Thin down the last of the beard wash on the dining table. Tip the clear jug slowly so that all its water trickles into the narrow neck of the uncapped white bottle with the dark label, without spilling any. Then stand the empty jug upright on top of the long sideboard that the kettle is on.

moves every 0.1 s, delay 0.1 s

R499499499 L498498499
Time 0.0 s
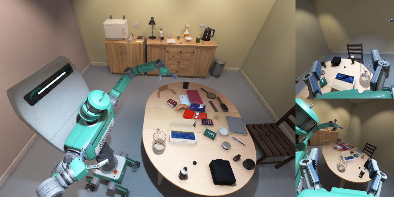C544 R445660325562507578578499438116e368710235 L542663476529507405404496471116e453697547

B497498505
B489493517
B478486533
B468479547
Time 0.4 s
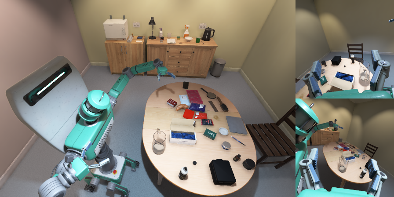C544 R446660326559508580580499441116e369710234 L537664480532507406405496468116e448697548

R493499496 L494495496 B460474559
B455470568
B453468572
R499499498 B454468571
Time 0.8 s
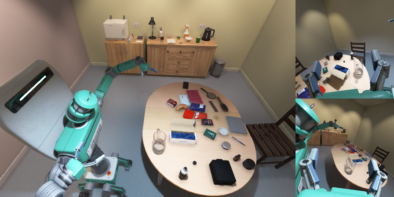C544 R437660327544507589590499456116e378711225 L500663495548507413413496451116e405697547

B457471566
B463476557
B472483544
B483490528
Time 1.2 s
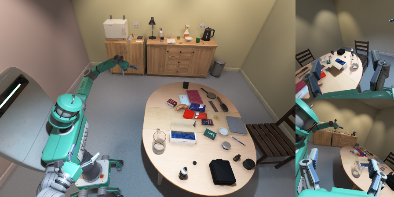C544 R430660327527507596596499473116e391711215 L461663503563507423423497436116e356697537

B493496511
hold
hold
hold
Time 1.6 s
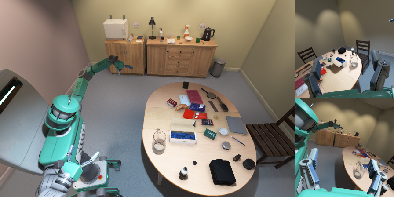C544 R429660327524507597597499476116e395710214 L455664505566507425425496434116e344697534

hold
hold
hold
hold
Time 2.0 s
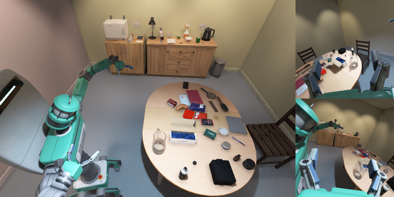C544 R429660328524507597597499476116e395710214 L455664505566507425425496434116e344697534

hold
hold
R510505498500502500500 L509493490499498498500
R521512498499504501500 L520487480498496497500e511492498
R531518497499505501500 L529482470498494496500
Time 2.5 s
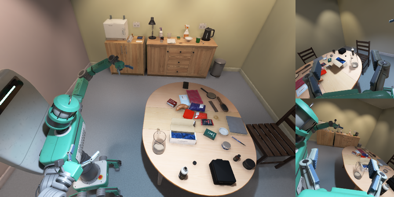C544 R430660328525507596597499475116e395710214 L456663504567506426426496433116e345696534

R535520496499505501500 L534480467497493495500
R536522496499506501500 L535479464497493493500
R537522497498506501500 L535480464497492493500
R538522497498507501500 L535483463497492493500
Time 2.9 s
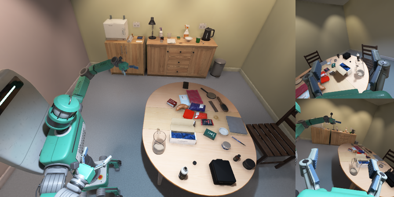C544 R445669327532509594595500468116e396712214 L470655491573498432432499427116e353689531

R538522497498507501500 L535487462496492494500
R538522497498507501500 L535493460496491496500
R538522498498506501500 L534497460496491499500
R538522498499506501500 L533501459496491500500
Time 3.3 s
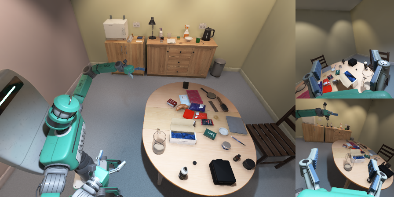C544 R461679327540513591591500459116e398711215 L486651476580490441440500420116e364681527

R538522497499507501500 L532506459496491500500
R538522497498507501500 L529512458496491501500
R537521498498507501500 L526515458496491501500
R537521499498507501500 L523519459497490502500
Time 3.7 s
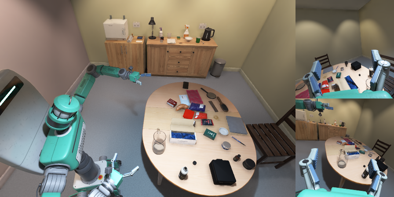C544 R478689326548515586587501451116e402708216 L500654458587487452451495413116e377674520

R538522498499507501500e518492507 L520524460498490504500e530483473
R538522498499507501500 L516528461499491506500e527478468
R537522498498507502500 L513531461499491507500
R537520499498506501500 L510534463500490508500
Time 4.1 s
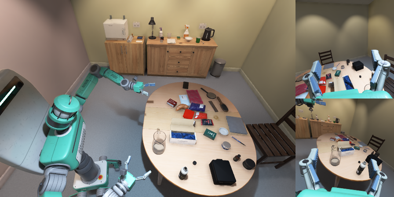C544 R495699325556518581582501443116e409704219 L510664441593491464464489407116e389667509

R538520499498506501500 L506536464500491508500
R538522498498507501500 L502537465500491508500
R537521499498507501500 L498539466500491508500
R537520499499507501500 L494540467502492509500
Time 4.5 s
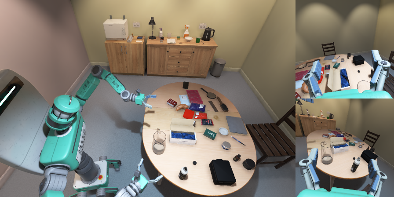C544 R512709325562521576577501436116e418699224 L514680425597502477478486404116e400660494

R538521499499507501500 L490540468504492511500e516486457
R538521499498507501500 L486540470505493512500e512484455
R537521498498507501500 L483540470506493512500e512488456
R536523499498507501500 L481540473506493513500e512493457
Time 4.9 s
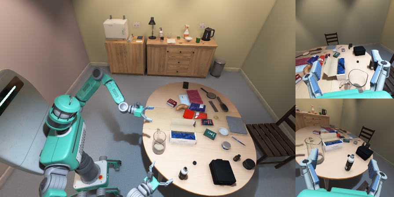C544 R528719324568524569571501430116e427694232 L510698411598517489491488401116e407655478

R535526500498508501500 L481541473506493513500
R532528501499507500500 L482543476506493513500
R529530502501505499500 L484545479506494512500
R524532504502503497500 L490547483504496505500
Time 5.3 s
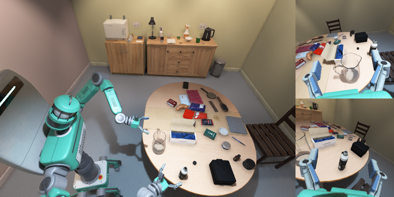C544 R543731324574527562564500423116e438704238 L503716400593536501503496400116e412653460

R519534506502501496500 L496548488502499497500e526526473
R514535506503501496500 L502549494501500493500e527533478
R510532507503500496500 L506545499500500493500e526536483
R506528505503500497500 L506537501500500494500
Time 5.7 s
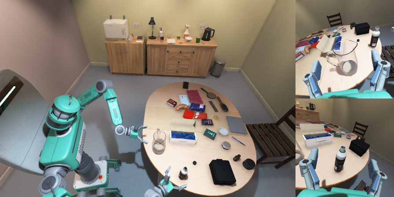C544 R552745327576522561563500422116e443721243 L502737394593536506506501400116e421662449

R504519505502501497500 L505526501500500495500
R501510503 L501514501
R499502502
hold
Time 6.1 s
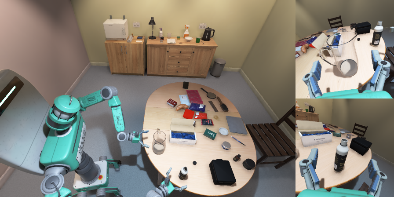C544 R555756328577518561562500422116e444734246 L504749394595529506506500400116e428673446

hold
hold
hold
R498497501 L499497501
R497496502 L499496502
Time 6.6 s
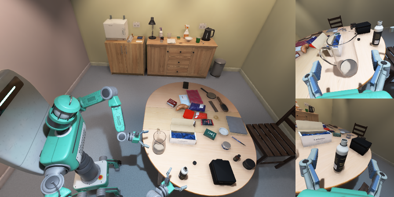C544 R555756328577517561562500421116e444734246 L504749394595529506506500400116e428673446

hold
hold
hold
R504505506500499500469 L507505503
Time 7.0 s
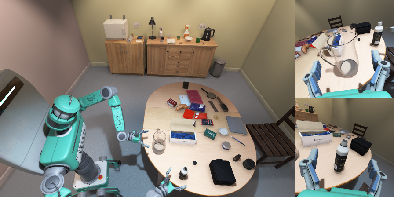C544 R554755328577517561562500421116e444734246 L504749394595529506506500400116e427672446

R510512512 L516512504500501500500
R514517516 L522517505
R514519516 L523516505
R515515516 L524512504500501499500e508519496
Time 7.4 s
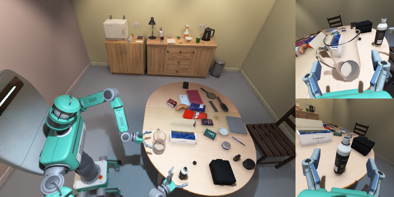C544 R559761333577517562563500422099e447736251 L512754396595530506506500400116e430677446

R515513516 L525508504e507517496
R515510516 L524505503e506516496
R514508514 L522502502e505514496
R512504511 L517500501e504512496
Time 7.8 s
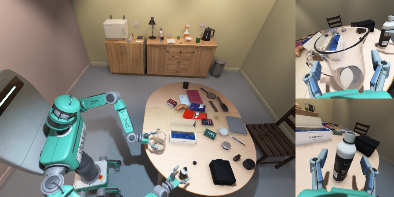C544 R566767339577517562563500422085e453738261 L523758397596529505505500400116e433684445

R508502508 L513500502e503510497
R504500505 L506499501e502507498
L501498501e501503498
hold
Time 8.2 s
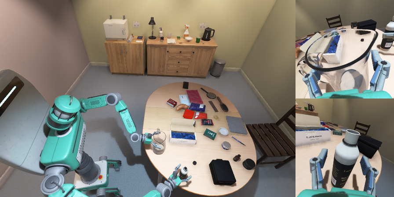C544 R570769342577517562563500422085e456738268 L528759397596529505505500400116e434687444

R497499501500500500460 L498498500500500500460
R498499501500500500460 L499499500499500500460
R498498501500500500460 L499498501499500500460
hold
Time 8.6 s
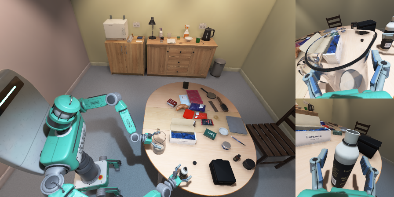C544 R570769342577517562563500422085e456738268 L528759397596529505505500400116e434687444

L498498501500500500460
R498498501500500500460 L499499501501500500460
L499499501500500500490
L499499501500500500490
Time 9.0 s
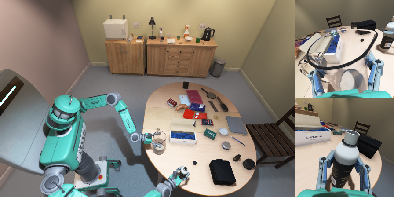C544 R570769342577517562563500422045e456738268 L528759397596529504505500400098e434687444

L499499501500500500490
hold
hold
hold
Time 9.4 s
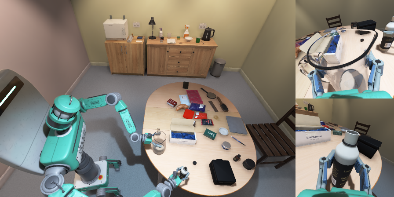C544 R570769342577517562563500422044e456738268 L528759397596529505505500400098e434687444

hold
hold
hold
hold
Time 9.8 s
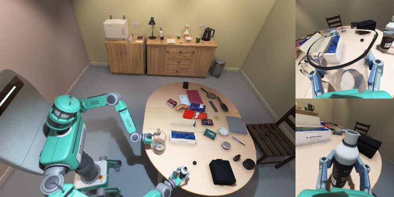C544 R570769342577517562563500422044e456738268 L528759397596529505505500400098e434687444

R498488501 L499487501
R498477501 L499474501
R497468501 L499458501
R496463501 L497450502
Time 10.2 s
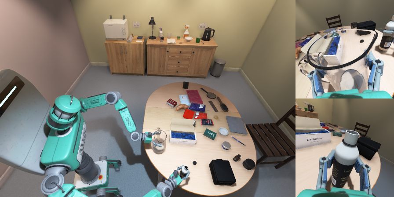C544 R570763342577518562563500422044e456735267 L528753397595530504505500400098e433684445

R495460502 L497449508e487472506
R492460505 L498450516502501498500e485471510
R486462509499499500500 L497455525507504498500e484473515
R481465513499498500500 L497458531512507498500e483474519
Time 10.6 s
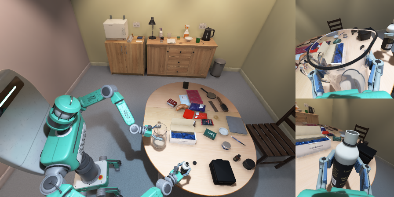C544 R568748343577518562563500422044e456725264 L527734401595529504503502400098e427671449

R474470517498496500500 L496464537514508498500e482477523
R470477520498495501500 L496467540513508498500e482480524
R466483523498495501500 L495469542513507498500
R464488525498494501500 L495468542513507498500
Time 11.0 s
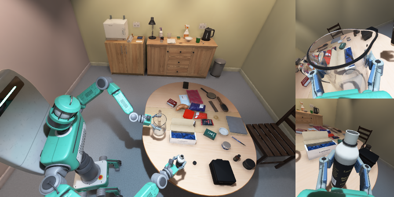C544 R558737350573520565567499426044e455716259 L526721416596528498492521402098e418660459

R463490526498494501500 L495469539514508498500
R464491526498494501500 L495469535515508498500
R464492525498495500500 L494473525515507498500
R463492524498495500500 L493478513516505497500
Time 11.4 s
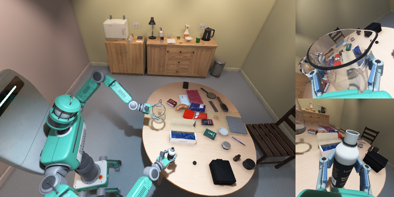C544 R544734361568523570572498431044e453714257 L525710432596527492481540410098e408653471

R463492524498495501500 L493484502517503496500
R464491525498494501500 L494488496517501496500e498489474
R464492525498494501500 L494491492517500495500e500490469
R464492525498495501500 L494492489517500495500
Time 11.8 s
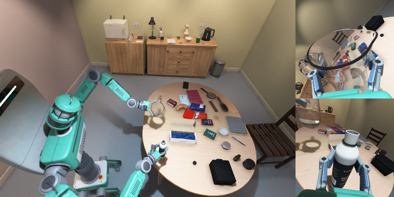C544 R529731371562526574577496437044e453713256 L523705433597524494480560423098e403647467

R465493526497495501500 L493493486517500495500
R467496528495494501500 L493493484518500495500
R473499528494495502500 L493495482518500495500
R480502526492497503500 L493494481517500495500
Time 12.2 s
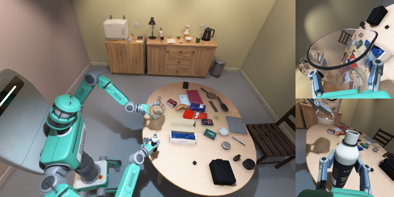C544 R515730382556531577582494443044e455710260 L521703427598519499485578440098e402643453

R487505523490498503500 L493495482517500495500
R493506520490499502500 L493495484516500496500
R498507517491500502500e508487524 L494495486513500496500e501504475
R500508513492500502500e506491522 L495495488511500497500e504505487
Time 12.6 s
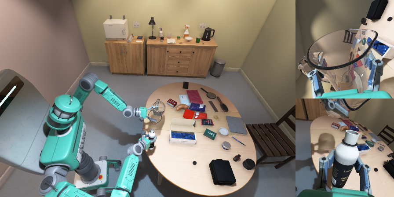C544 R511733391552543573584490446044e458702269 L519703419599513503489590458098e401642438

R500506510493500502500 L496496491510500497500e506505495
R500503508495500501500 L496496494508500498500e506504497
R499500505497500500500 L497496497e505504498
Le504504499
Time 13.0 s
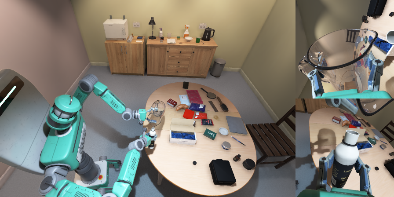C544 R512735395551550569584488447044e460698276 L518702415599510505492594468098e401643435

L498496501503501499500
hold
hold
hold
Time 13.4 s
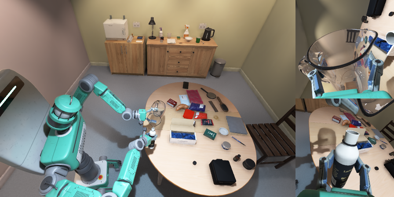C544 R512736395552551569584487447044e460697277 L518702415599510504492595469098e401643436

hold
L497496500503500498500
hold
L497496500
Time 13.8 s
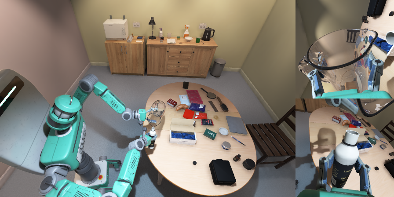C544 R512736395552551569584487447044e460697277 L518702415600509504493595470098e401643435

hold
hold
R497498499497500501500 L497497501504499500500
R497497498495500501500 L497497502506499500500e504502501
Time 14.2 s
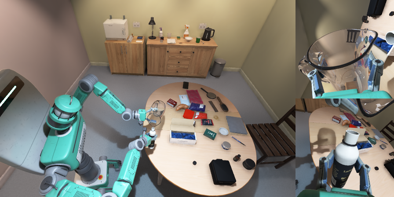C544 R512736395551551569584487447044e460697277 L518702415599509504492595470098e401643435

R497496498494500501500 L497497502507500499500
R497497498494500502500 L498499502506501499500e507504506
R497497497493500502500 L498500502506500499500
R498496496492500502500 L497500501506500498500
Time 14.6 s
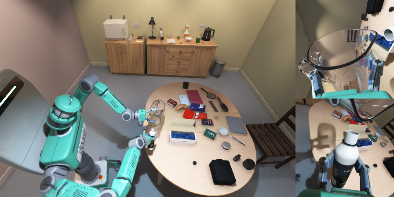C544 R512735393550558564584485448044e459693278 L518703415599509505492597476098e402643436

R497496496491500502500 L496500501506500498500
R496496496491500502500 L497500501506500498500
R497495496491501502500 L498500501506500498500
R497495496491501502500 L498501500506500498500e507506503
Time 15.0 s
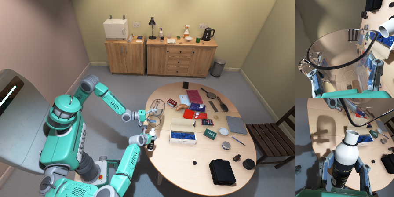C544 R511735391548567557585481450044e458687281 L517704415600507506494598482098e402644435

R497495496492500502500 L497500500505500499500
R497496497492500502500 L497499500505500499500e507505506
R497495497493500502500 L497497499505500498500
R497495498494500501500 L498498499505500498500
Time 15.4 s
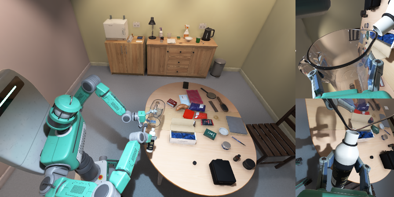C544 R511733390546574548585478452044e457683284 L517706415600506506495599487098e404645437

R498496498496500501500 L498498499505500499500
R498497499497500501500 L498496499505500499500
R498498500498500500500 L497495499505500498500
L497494499505500498500e505503503
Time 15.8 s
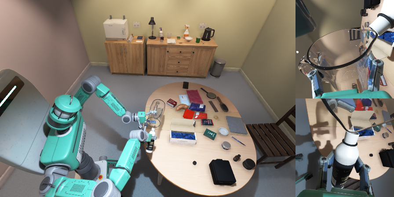C544 R511733389545578544586477454044e457681286 L517706414600505506496600491098e404645436

L497495499505500498500e506504507
L498495500504500499500e505504507
L498496500504500499500e504503502
L498494500e503502498
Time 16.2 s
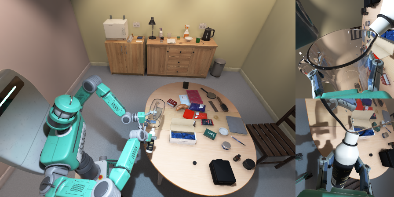C544 R511733389545578544585476454044e457681286 L517706414600503507497600495098e405646438

L498495499504500499500e502502496
R497498500 L498496499504500499500e502503495
L498496500e502502496
L497495500503500498500e502502497
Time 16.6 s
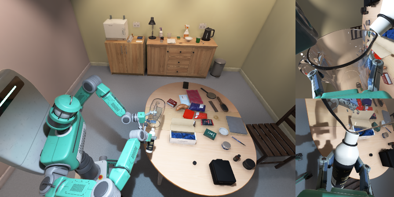C544 R510733389545578544585476454044e457681286 L517705413600503507497600498098e405646437

Le502502497
L498496500503500499500
hold
L498496500503500499500
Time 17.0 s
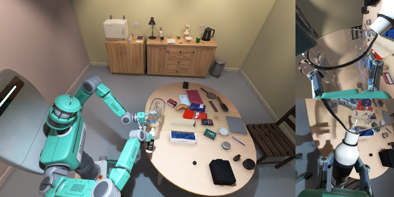C544 R510733389545578544585476454044e457681286 L517705413600502507498600499098e405646436

hold
L497496501503500499500
L498496501
hold
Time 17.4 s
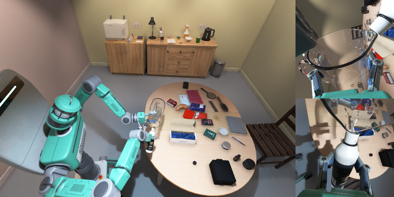C544 R510733389545578544585476454044e457681286 L516705413600502507498600501098e405646436

L498496500
L498496500503500499500
hold
R498498501
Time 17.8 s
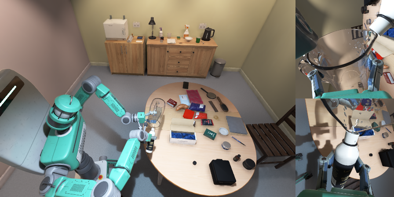C544 R510733389545578544585476454044e457681286 L517705413600502507498600501098e405646436

hold
hold
hold
hold
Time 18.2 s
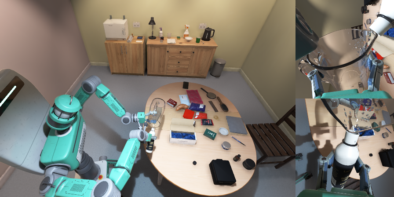C544 R511733389545578544585476454044e457681286 L517705413600501507498600502098e405646435

hold
hold
hold
L497496500
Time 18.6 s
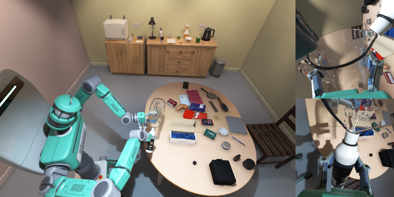C544 R510733389545578544585476454044e457681286 L517705413600501507498600501098e405646435

R498498500501500500500
L498496500503500499500
R498498500501500499500
R498498501 L498496501
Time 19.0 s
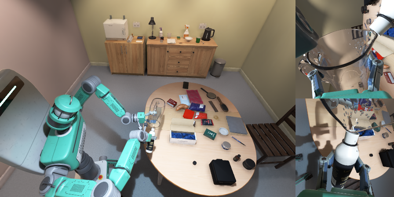C544 R510733389545577545585477454044e457681286 L517704413600501507499600502098e405646435

R498498501501500500500
L497495500503500499500
R498498501
R498498501501500499500
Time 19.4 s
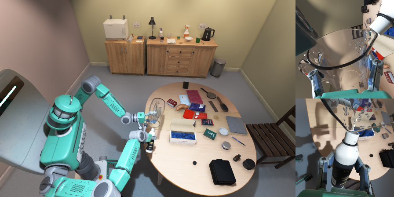C544 R510733389545577545585477453044e457681285 L516704412600501507499600503098e405646435

Le506504506
hold
R498498501501500500500 L498496501503500499500e507505510
Le506504507
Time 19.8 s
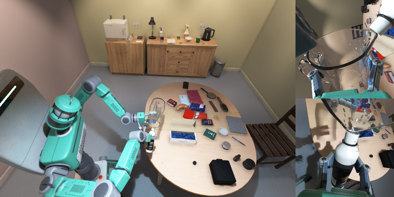C544 R510733389546576546585477453044e457682285 L516704412600501507499600504098e405646436

R498498501
R498498501501500499500
R498499501 L498496500503500499500
R498499501501500499500
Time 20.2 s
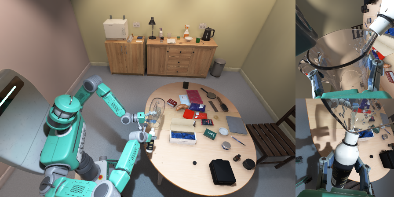C544 R510733389546575548585478453044e457682284 L516704412600501507499600505098e406646439

R498498501501500500500 L498495500
R498498501502500500500 L498495501502500499500
R498498502502500499500
R498499502502500499500 L498496500503500498500
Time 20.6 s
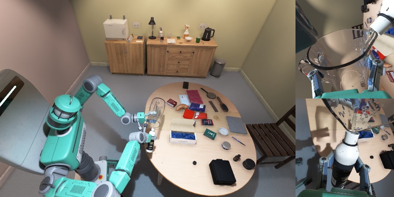C544 R511734390546573550585478452044e457683284 L516704412600500507499600506098e406646438

hold
R499498501502500499500 L497496500503500499500
R499498502502500499500 L497496500
R498498502502500499500 L498496500503500499500
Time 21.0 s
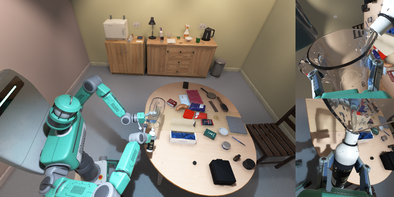C544 R511734390547571552585479451044e457683283 L516703412600499507500600507098e406646438

R498498502502500499500 L498496500
R498499501502500499500 L498496500503500499500
R498499501502500500500
R498499502503500499500 L498496500503500499500
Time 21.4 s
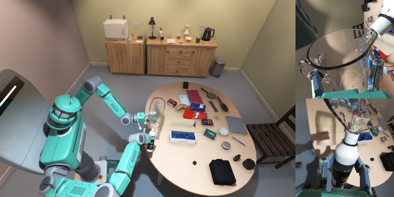C544 R511734391548569554585480451044e458684282 L516703411600499507500600509098e406646437

R499498502503500499500 L498495500503500499500
R498499502503500499500 L498495500503500499500
R498498502503500499500 L497495500503500499500
R498499503503500499500 L497496500504500499500
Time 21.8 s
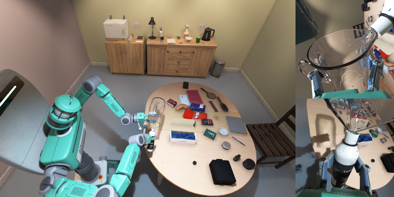C544 R511735391549566557584481450044e458686281 L516703411600499507501599510098e405646436

R499498503504500499500 L498496500
R498499503504500499500 L498496499503500499500
R498499503504500499500 L498495499504500498500
R498499503505500498500 L497495499
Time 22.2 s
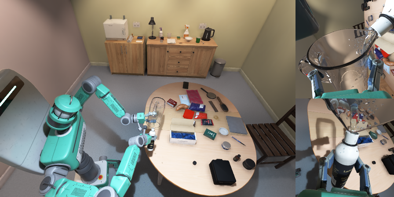C544 R511735392549562561584483449044e458688280 L516703411600498507501599513098e405646435

R499498503505500498500 L497495499504500499500e504504503
R499498503505500499500 L497496499504500499500e505504507
R499499503504500499500 L498496500504500499500e506504506
R498499502503500499500 L498495500504500498500e504503502
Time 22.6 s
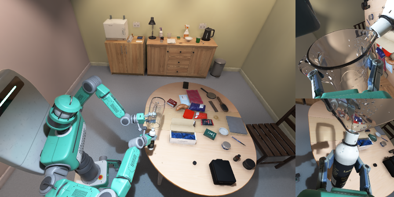C544 R512735393550557565584485448044e459691278 L516702410600497507502599517098e405646436

R498498502502500499500 L498495499505501498500e503503498
R498498501502500499500 L497495498505501499500e502502495
R498498501 L497494498505500499500e501501494
R498498502501500499500 L497495499505499498500e502502494
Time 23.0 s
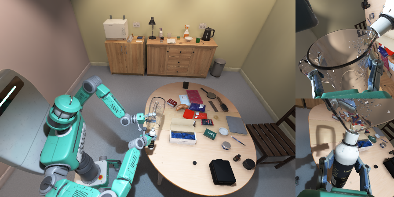C544 R512736394551554567584486447044e459693278 L516702409600496506503598521098e406646437

R498498502502500499500 L498495499505500498500e502503495
R498498502 L498496499504500499500e503503499
R498498501502500500500 L498495499504500499500e504504502
R498498502502500499500 L497495499505500498500e506504504
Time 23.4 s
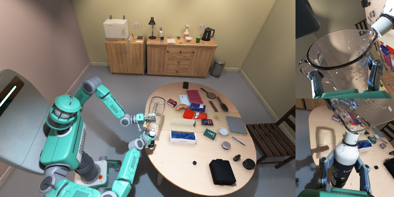C544 R512736394552552568584487447044e460695277 L516701408600494506504597526098e405646435

R498499502502500499500 L497495498505500498500e506504504
L497496498504500499500e504503501
R498498501502500500500 L498496499504500499500e503503497
L498495499505500498500e502502495
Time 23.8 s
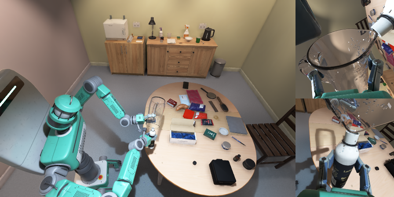C544 R512736395552550570584488446044e460697277 L515701407600493506505595530098e406647437

R498498502501500499500 L498495499505500498500e502502495
R498498502501500499500 Le502502497
R498498501
hold
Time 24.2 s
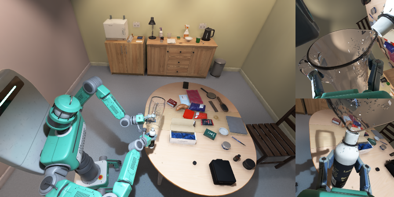C544 R512736395552548571584488446044e460698276 L515700407599491505506594534098e406647435

L497496500
hold
hold
hold
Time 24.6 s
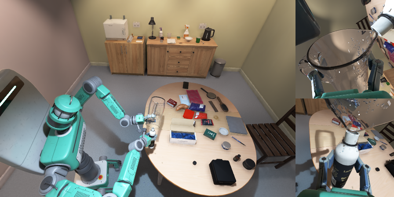C544 R512736395552548571584489446044e460699276 L515700407599491505506594533098e406647435

hold
hold
hold
hold
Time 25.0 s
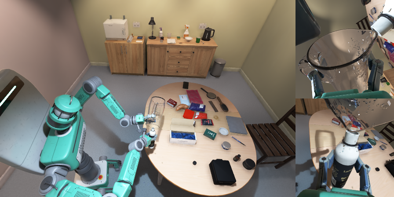C544 R512736395552548571584488446044e460699276 L515700407599491505506594533098e406647435

L499498504498500500500
L500499506493500501500
L500500510489500503500
L500500511487500503500
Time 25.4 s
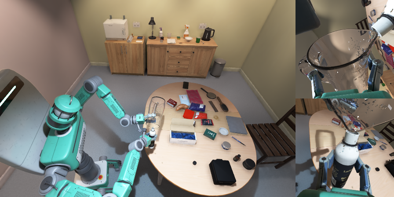C544 R512736395552548571584489446044e460699276 L515701408600494506505597525098e407647438

L500500511486500503500
L501501511485500503500
L501500511484500504500
R498497500 L500500510485500504500
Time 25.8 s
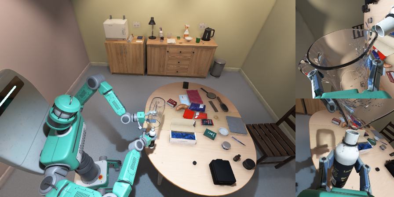C544 R512736395552548571584488446044e460699276 L517703413600501507499600501098e408648447

R497492496502500499500 L500498509489500502500
R495486490505500499500 L499497508493500501500
R494481483508500498500 L500496509493500501500
R495477479510500497500 L500496511491500502500
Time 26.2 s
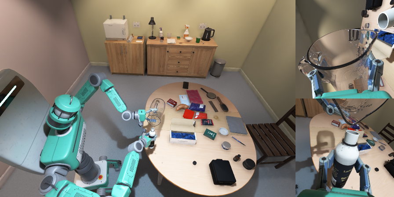C544 R511733392553544573583490446044e459699273 L517703416600507506494598483098e409649456

R502479473510501497500 L501496515488500503500e501506521
R511484470510502497500 L501497518486500503500e500507524
R521493469508503497500 L498499519485500503500e499508527
R530502470505505498500 L494501517485500503500e498509528
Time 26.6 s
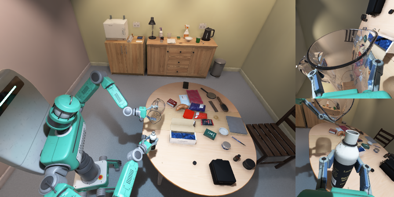C544 R514726381556531577582495443044e455704261 L518703423599513504489592462098e408651465

R535507472504506498500 L491502515485499503500e498509525
R537510473503506498500 L489503512484498502500e499509522
R537512473503506499500 L488503510484497502500e500509519
R537511473502506499500 L487504508485497502500e500510518
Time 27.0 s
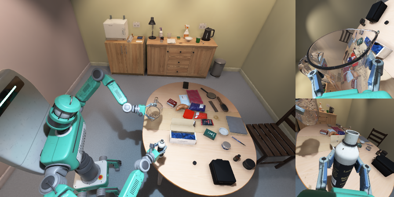C544 R530730369562525574577497436044e453710256 L515706428598519502486578439098e406654477

R537511473502507499500 L485505508485497501500e500511518
R538511473502507499500 L484506508484496501500e499512519
R538512474503506499500 L483506508484496501500e499512519
R537512474502506499500 L482507507484497502500e498513519
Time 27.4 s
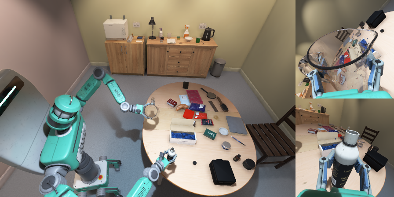C544 R547736357569522569571498430044e453715256 L510709431597522502488560421098e405658486

R536514473502506499500 L481507507484497502500e497513519
R534516475502506499500 L480507507484496502500e497514519
R530523478502506499500 L481507507484496501500e497515519
R524528482502505499500 L481507507484497501500e497515518
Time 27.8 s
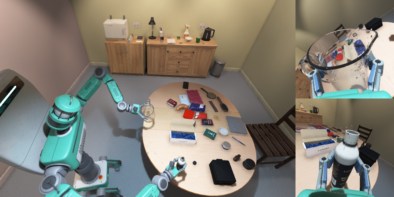C544 R563743346574519564565500424044e455718260 L502714434597526501491537408098e403664495

R515535488501503499500 L482508507484497502500e496515518
R507537494 L482507506484497502500e496514516
R500536499 L484506506487497502500e496514514
R498530500 L486504505489497501500e497512512
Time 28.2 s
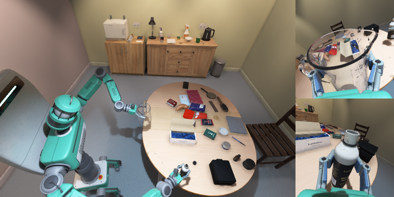C544 R570759342577518562563500422044e456730265 L495718437596529498494513401098e400670503

R497522501 L489502503492498501500e498509508
R498514501 L491501502494499500500e499506506
R498506500 Le500503503
L497497501
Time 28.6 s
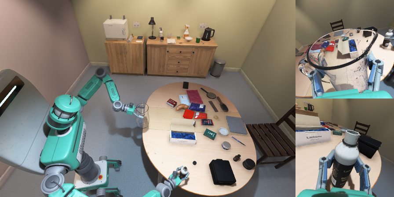C544 R570769342577518561562500422044e456738267 L492720438596530497497501400098e399674507

L498496500500500500500
hold
hold
hold
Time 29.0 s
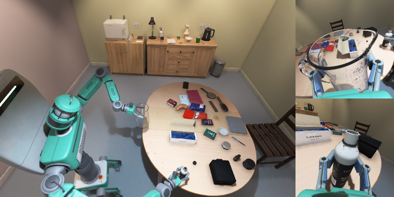C544 R570769342577518561562500422044e456738267 L492720438595530497497500400098e398674508

hold
R498498501500500500540
R498498501500500500540
R497498500500500500540
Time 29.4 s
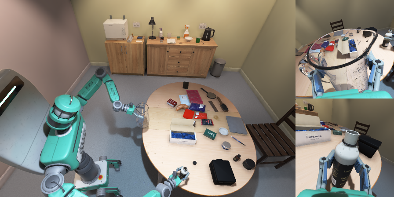C544 R570769342577518561562500422044e456738267 L492720438595530497497500400098e398674508

R498498500500500500540
R498498500500500500540 L498497500
R498498500500500500532
hold
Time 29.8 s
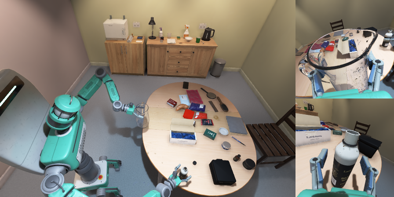C544 R569769342577518562562500422091e456738267 L492720438595530497497501400098e398674508

hold
hold
hold
R497497500
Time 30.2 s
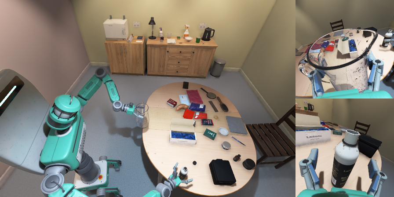C544 R569769342577518561562500422116e456738267 L492720438595530497497500400098e398674508

R490495494
R481493487
R470488478
R463482475500500501500
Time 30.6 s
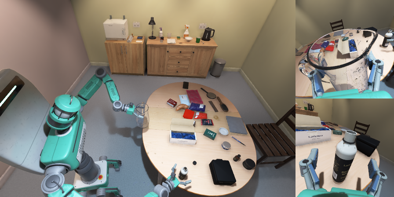C544 R565767338577518561562500422116e453739262 L492720438595530497497500400098e398674508

R463475477496502506500
R466470483492503511500
R467466486490504515500
R467465486490505516500e491440483 Le501500499
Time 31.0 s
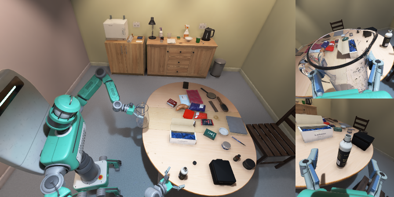C544 R551757329577530557559501420116e445730246 L492720438595530497497501400098e398674508

R467464486489505516500e490452488
R467464487489505517500
R468463487489504517500
R469466488490504516500
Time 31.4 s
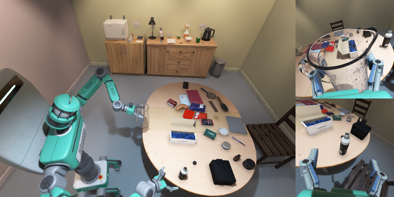C544 R537743323571555545552501415116e439709239 L492720438596529497497501400098e399674508

R474471491492503513500
R481477494494503510500
R490486496496502506500
R496493499
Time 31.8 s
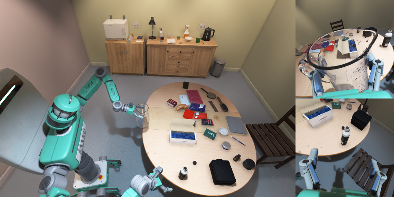C544 R528732319562570535548501412116e436700237 L492720438595530497497501400098e399674507

hold
hold
hold
hold
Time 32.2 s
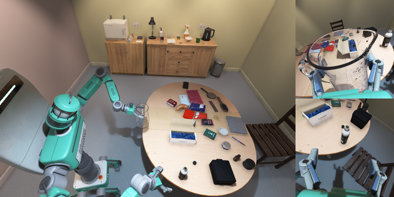C544 R528732318562571534548500412116e437699238 L492720438595530497497501400098e399674507

hold
R499498501
hold
hold
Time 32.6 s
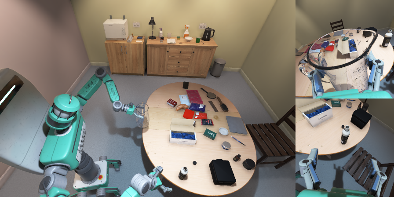C544 R528732319562571534548500412116e437699238 L492720438595530497497501400098e399674507

hold
hold
B503503501
B506506503
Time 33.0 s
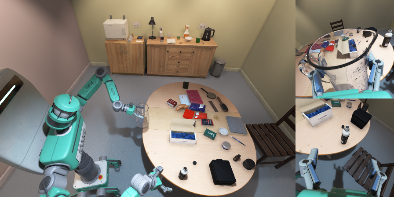C544 R528732319562571534548500412116e437699238 L492720438595530497497501400098e399674507

B509510504
B512513505
B515516507
B518519509
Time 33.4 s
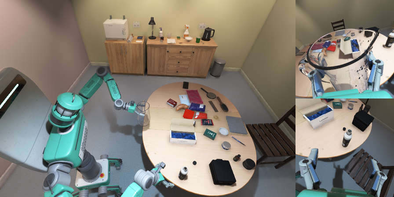C544 R532732326561571535549501413116e441699243 L494720445595530499498501400098e400674513

R499498501 B521522510
L498497501500500500500 B524525511
B526527512
B529530513
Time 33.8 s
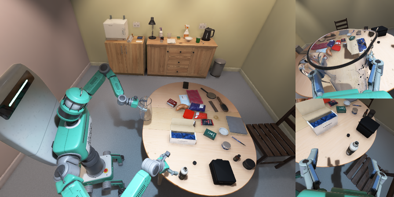C544 R541732343560571537552500415116e452699256 L499720460595530502501500400098e402674524

L498497501499500500500 B531533515
B534536516
B536539517
B538541518
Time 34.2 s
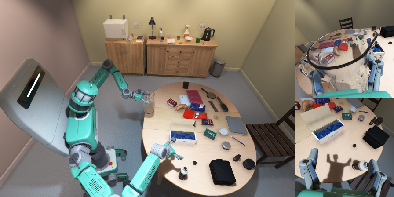C544 R553732367558571540556501417116e466699276 L505720483595530505506499400098e406674542

B540543519
B542545520
B544548521
B546549521
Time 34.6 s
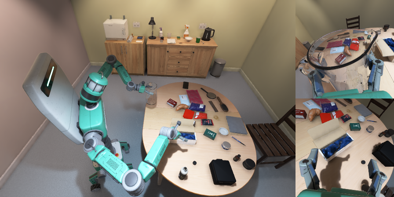C544 R566732400556571543560500420116e484699304 L512720513595530511512499401098e409674566

B548551522
B548552523
B549553523
B550554524
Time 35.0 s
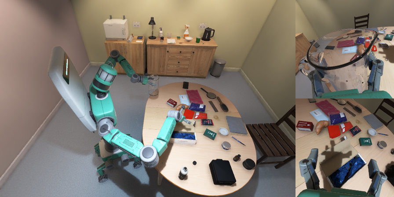C544 R579732439553571546565500424116e504699337 L518721549594530517518499402098e411674594

B552556524
B552557525
B553557525
B553557525
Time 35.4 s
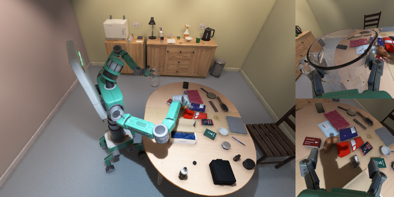C544 R590732483550571550571501429116e522699375 L522721587592530524525499403098e412674625

B553558525
B553558525
B553557525
B552556525
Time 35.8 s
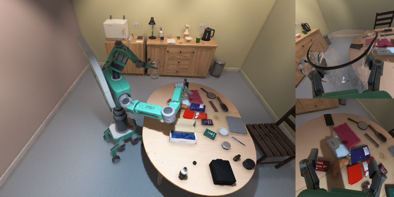C544 R598732528546571554576500435116e539699416 L522720627590530530532499405098e410674656

B551556525
B551556524
B551555524
B550553524
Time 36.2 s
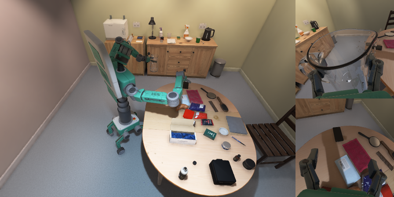C544 R603732573542571557580500440116e552699456 L520720666588530537539499408098e406674687

B548552523
R498497499 B547551522
L498496498 B545549521
B543547521
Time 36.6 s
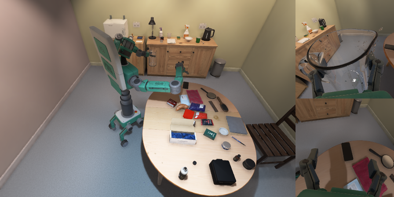C544 R604732614538571560584500446116e561699495 L515720702585530543545499411098e401674716

B542545520
B540543519
B538540518
B536538517
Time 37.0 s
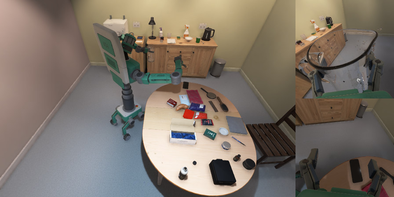C544 R603732650534571562587500451116e567699529 L509721733583530547550499413098e394674740

B534536515
B531533514
B528530513
B526527513
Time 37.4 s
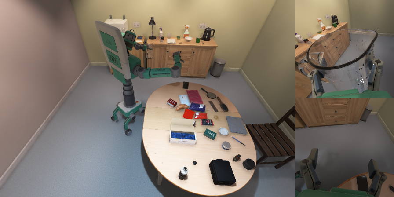C544 R601732679532571563589500455116e571699557 L504721757580530551554499416098e388674759

B523524511
B520521510
B517519508
B515516507
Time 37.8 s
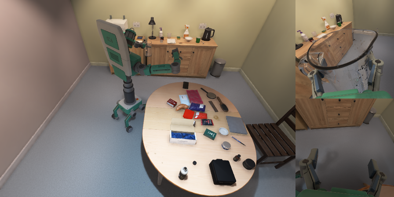C544 R599732698530571564591500458116e572699576 L499721773579530554557499418098e383674772

B512512505
B508508504
B505505502
B503503501
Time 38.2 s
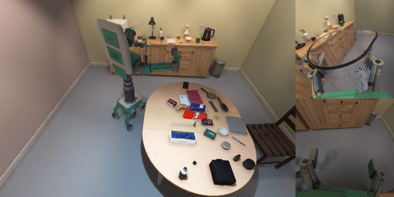C544 R597732707529571564591500459116e573699586 L496721780578530555558499418098e381674779

B503500501
B506499501
B512497501
B518496501
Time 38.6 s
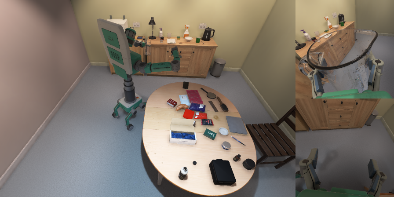C544 R598731708529571565591500459116e574699588 L497720781578530555558499419098e381674781

B523495502
B528495502
B533494503
B538492503
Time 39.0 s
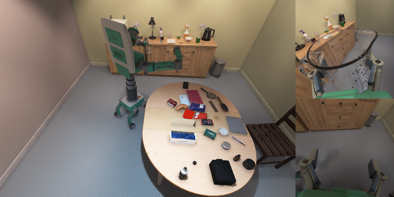C544 R607732715528571565592500460116e582699595 L505720788578530555558499419098e388674786

B542491504
B547490504
B551490505
B555489505
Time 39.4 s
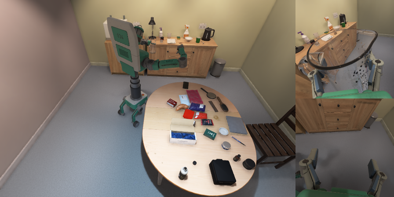C544 R621732729528571565592500461116e597699607 L519720800577530556559499420098e401674796

B558489505
B561488505
B564487506
B567486506
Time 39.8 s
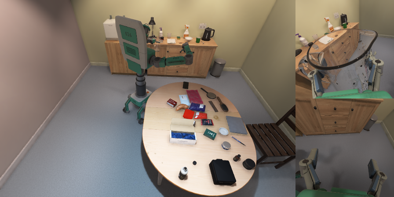C544 R640732747526571565593500462116e617699624 L537720817576530558561499420098e418674810

B570486506
B572486506
B573486506
B574485507
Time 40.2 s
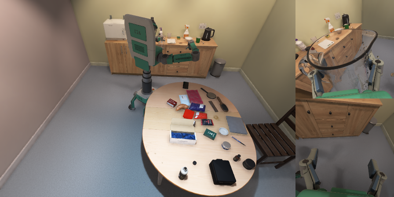C544 R663732769525571566593500464116e641699645 L558720837575530559562499422098e439674828

B575485507
B575485507
B575485506
B575485507
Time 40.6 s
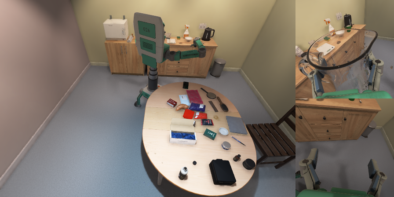C544 R686732793524571566594500466116e667699669 L580720859574530560564499423098e461674847

B575485507
B573485506
B571486506
B570486506
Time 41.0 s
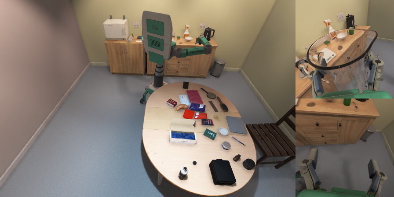C544 R709732817523571567595500467116e692699693 L602721881573530562565499424098e483674867

B568487506
B565487506
B562488506
B558488505
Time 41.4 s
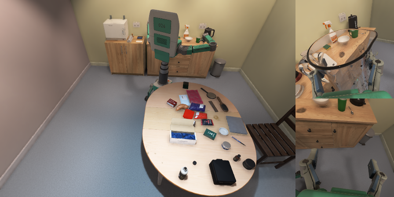C544 R729732839521571567595500469116e715699715 L620721901571530563566499425098e502674886

B555489505
B551489505
B547490504
B542491503
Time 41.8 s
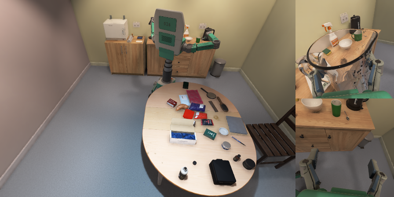C544 R745732857520571568596500471116e733699734 L635721918571530564567499426098e518674901

B538493503
B533494503
B528495503
B523495502
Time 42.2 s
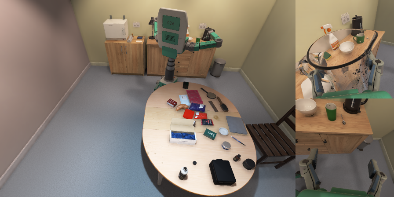C544 R755732870520571568596501471116e745699747 L646721929570530565568499427098e529674912

B518496502
B513497501
B507499501
hold
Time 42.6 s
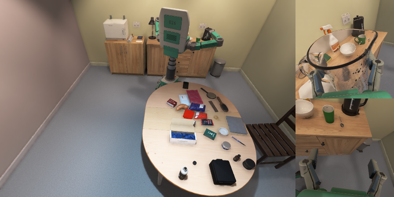C544 R760732875519571568596500472116e752699753 L650721934570530565568499427098e534674918

hold
hold
hold
hold
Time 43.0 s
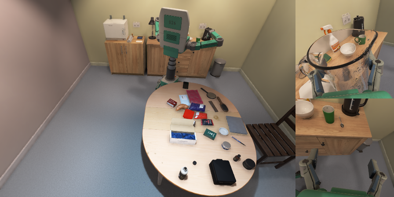C544 R760732876520571568596500472116e752699754 L650720934570530565569499427098e534674918

hold
hold
hold
L503503509
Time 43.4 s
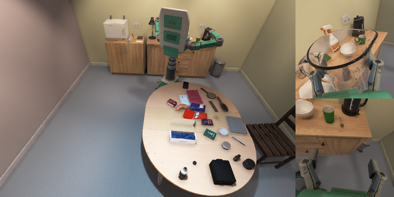C544 R760732876519571568596500472116e752699754 L650720934570530565569499427098e535674918

L508510521500499500500
L513516531500498500500
L515518536501498500500
L516520539501498501500
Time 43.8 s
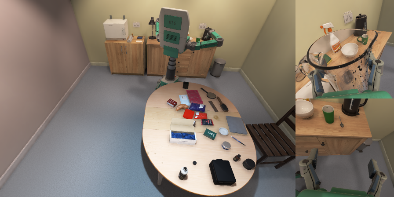C544 R760732876520571568596500472116e752699754 L654726944569530566570499428098e538678920

L515522538500498501500
L512523531
L507523520500499500500
L502520510
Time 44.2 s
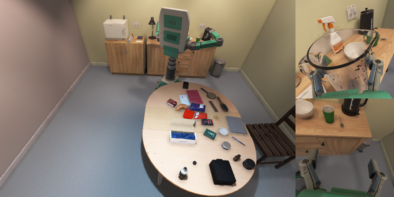C544 R760732876520571568596500472116e752699754 L661737959567530568571499430098e545686923

L500515501
L498507498
L498500498
hold
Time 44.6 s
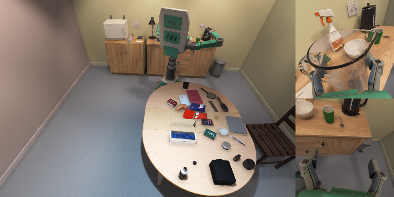C544 R760732876519571568596500472116e752699754 L662743961567530568572499430098e548691925

hold
L499498499
L498500499
L498502499
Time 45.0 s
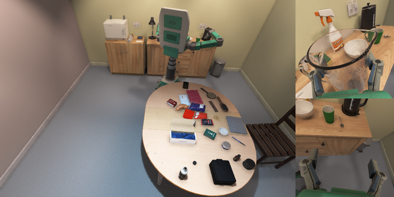C544 R760732876520571568596500472116e752699754 L662744961567530568572499430098e548691925

L498503499
L498503499
L498502498
L498502499
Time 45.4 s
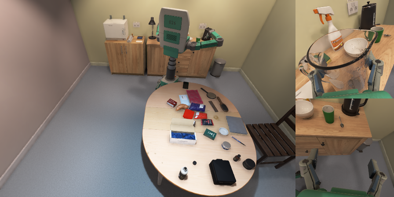C544 R760732876519571568596500472116e752699754 L662746961567530568572499430098e548693925

L498504499
L498497500500500500500
L498497500
hold
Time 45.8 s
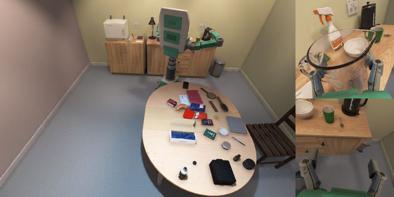C544 R760732875519571568596500472116e752699754 L662746960567529568571500430098e548694925

hold
hold
hold
L499498500499500500518
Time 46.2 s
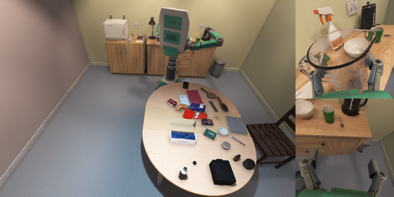C544 R760732876519571568596500472116e752699754 L661746960567529568571500430098e548694925

hold
hold
hold
L498498500
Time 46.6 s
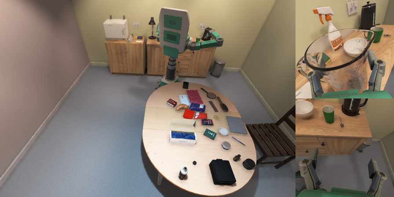C544 R760732875519571568596500472116e752699754 L662746960567530568571499430113e548693925

hold
L498498499
hold
hold
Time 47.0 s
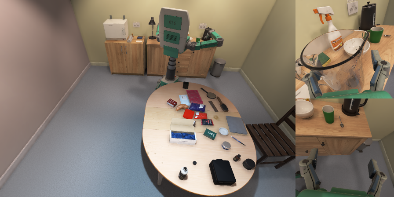C544 R760732875519571568596500472116e752699754 L662746961567530568571499430116e548694925

L493500493
L486503487
L479504481
L476502478
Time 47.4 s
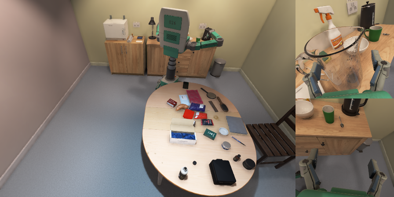C544 R760732875519571568596500472116e752699754 L658747957567530568571499430116e546694926

L474500475
L474498474
L474498474
L475498475
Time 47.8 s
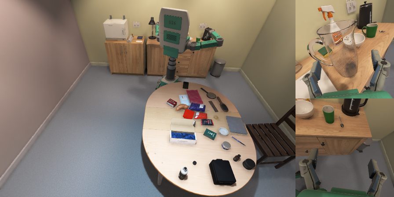C544 R760732875519571568596500472116e752699754 L648747946567530568571499430116e538694925

L478499478
L482499483
L489499491
L496499497
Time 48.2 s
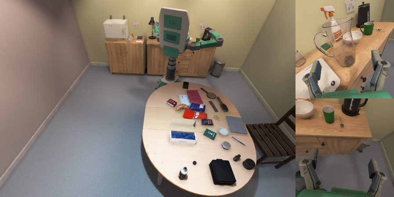C544 R760732875519571568596500472116e752699754 L640748938567530568571499430116e531694925

hold
hold
hold
hold
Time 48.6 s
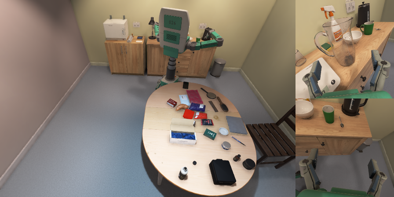C544 R760732875520571568596500472116e752699754 L640748938567530568571499430116e531694925

hold
L499499500
hold
L499499500
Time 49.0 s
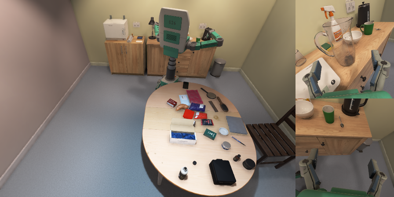C544 R760732875520571568596500472116e752699754 L640748938567530568571499430116e531694925

hold
hold
hold
hold
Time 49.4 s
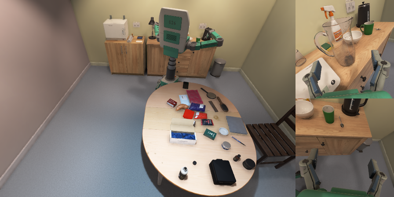C544 R760732875520571568596500472116e752699754 L640748938567530568571499430116e531694925

hold
hold
hold
hold
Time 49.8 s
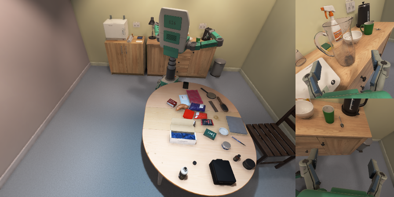C544 R760732875520571568596500472116e752699754 L640748938567530568571499430116e531694925

hold
hold
hold
hold
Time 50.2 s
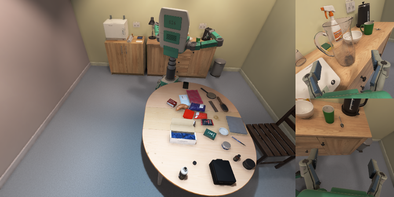C544 R760732875520571568596500472116e752699754 L640748938567530568571499430116e531694925

hold
hold
hold
hold
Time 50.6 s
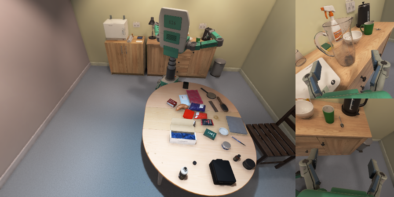C544 R760732875520571568596500472116e752699754 L640748938567530568571499430116e531694925

done
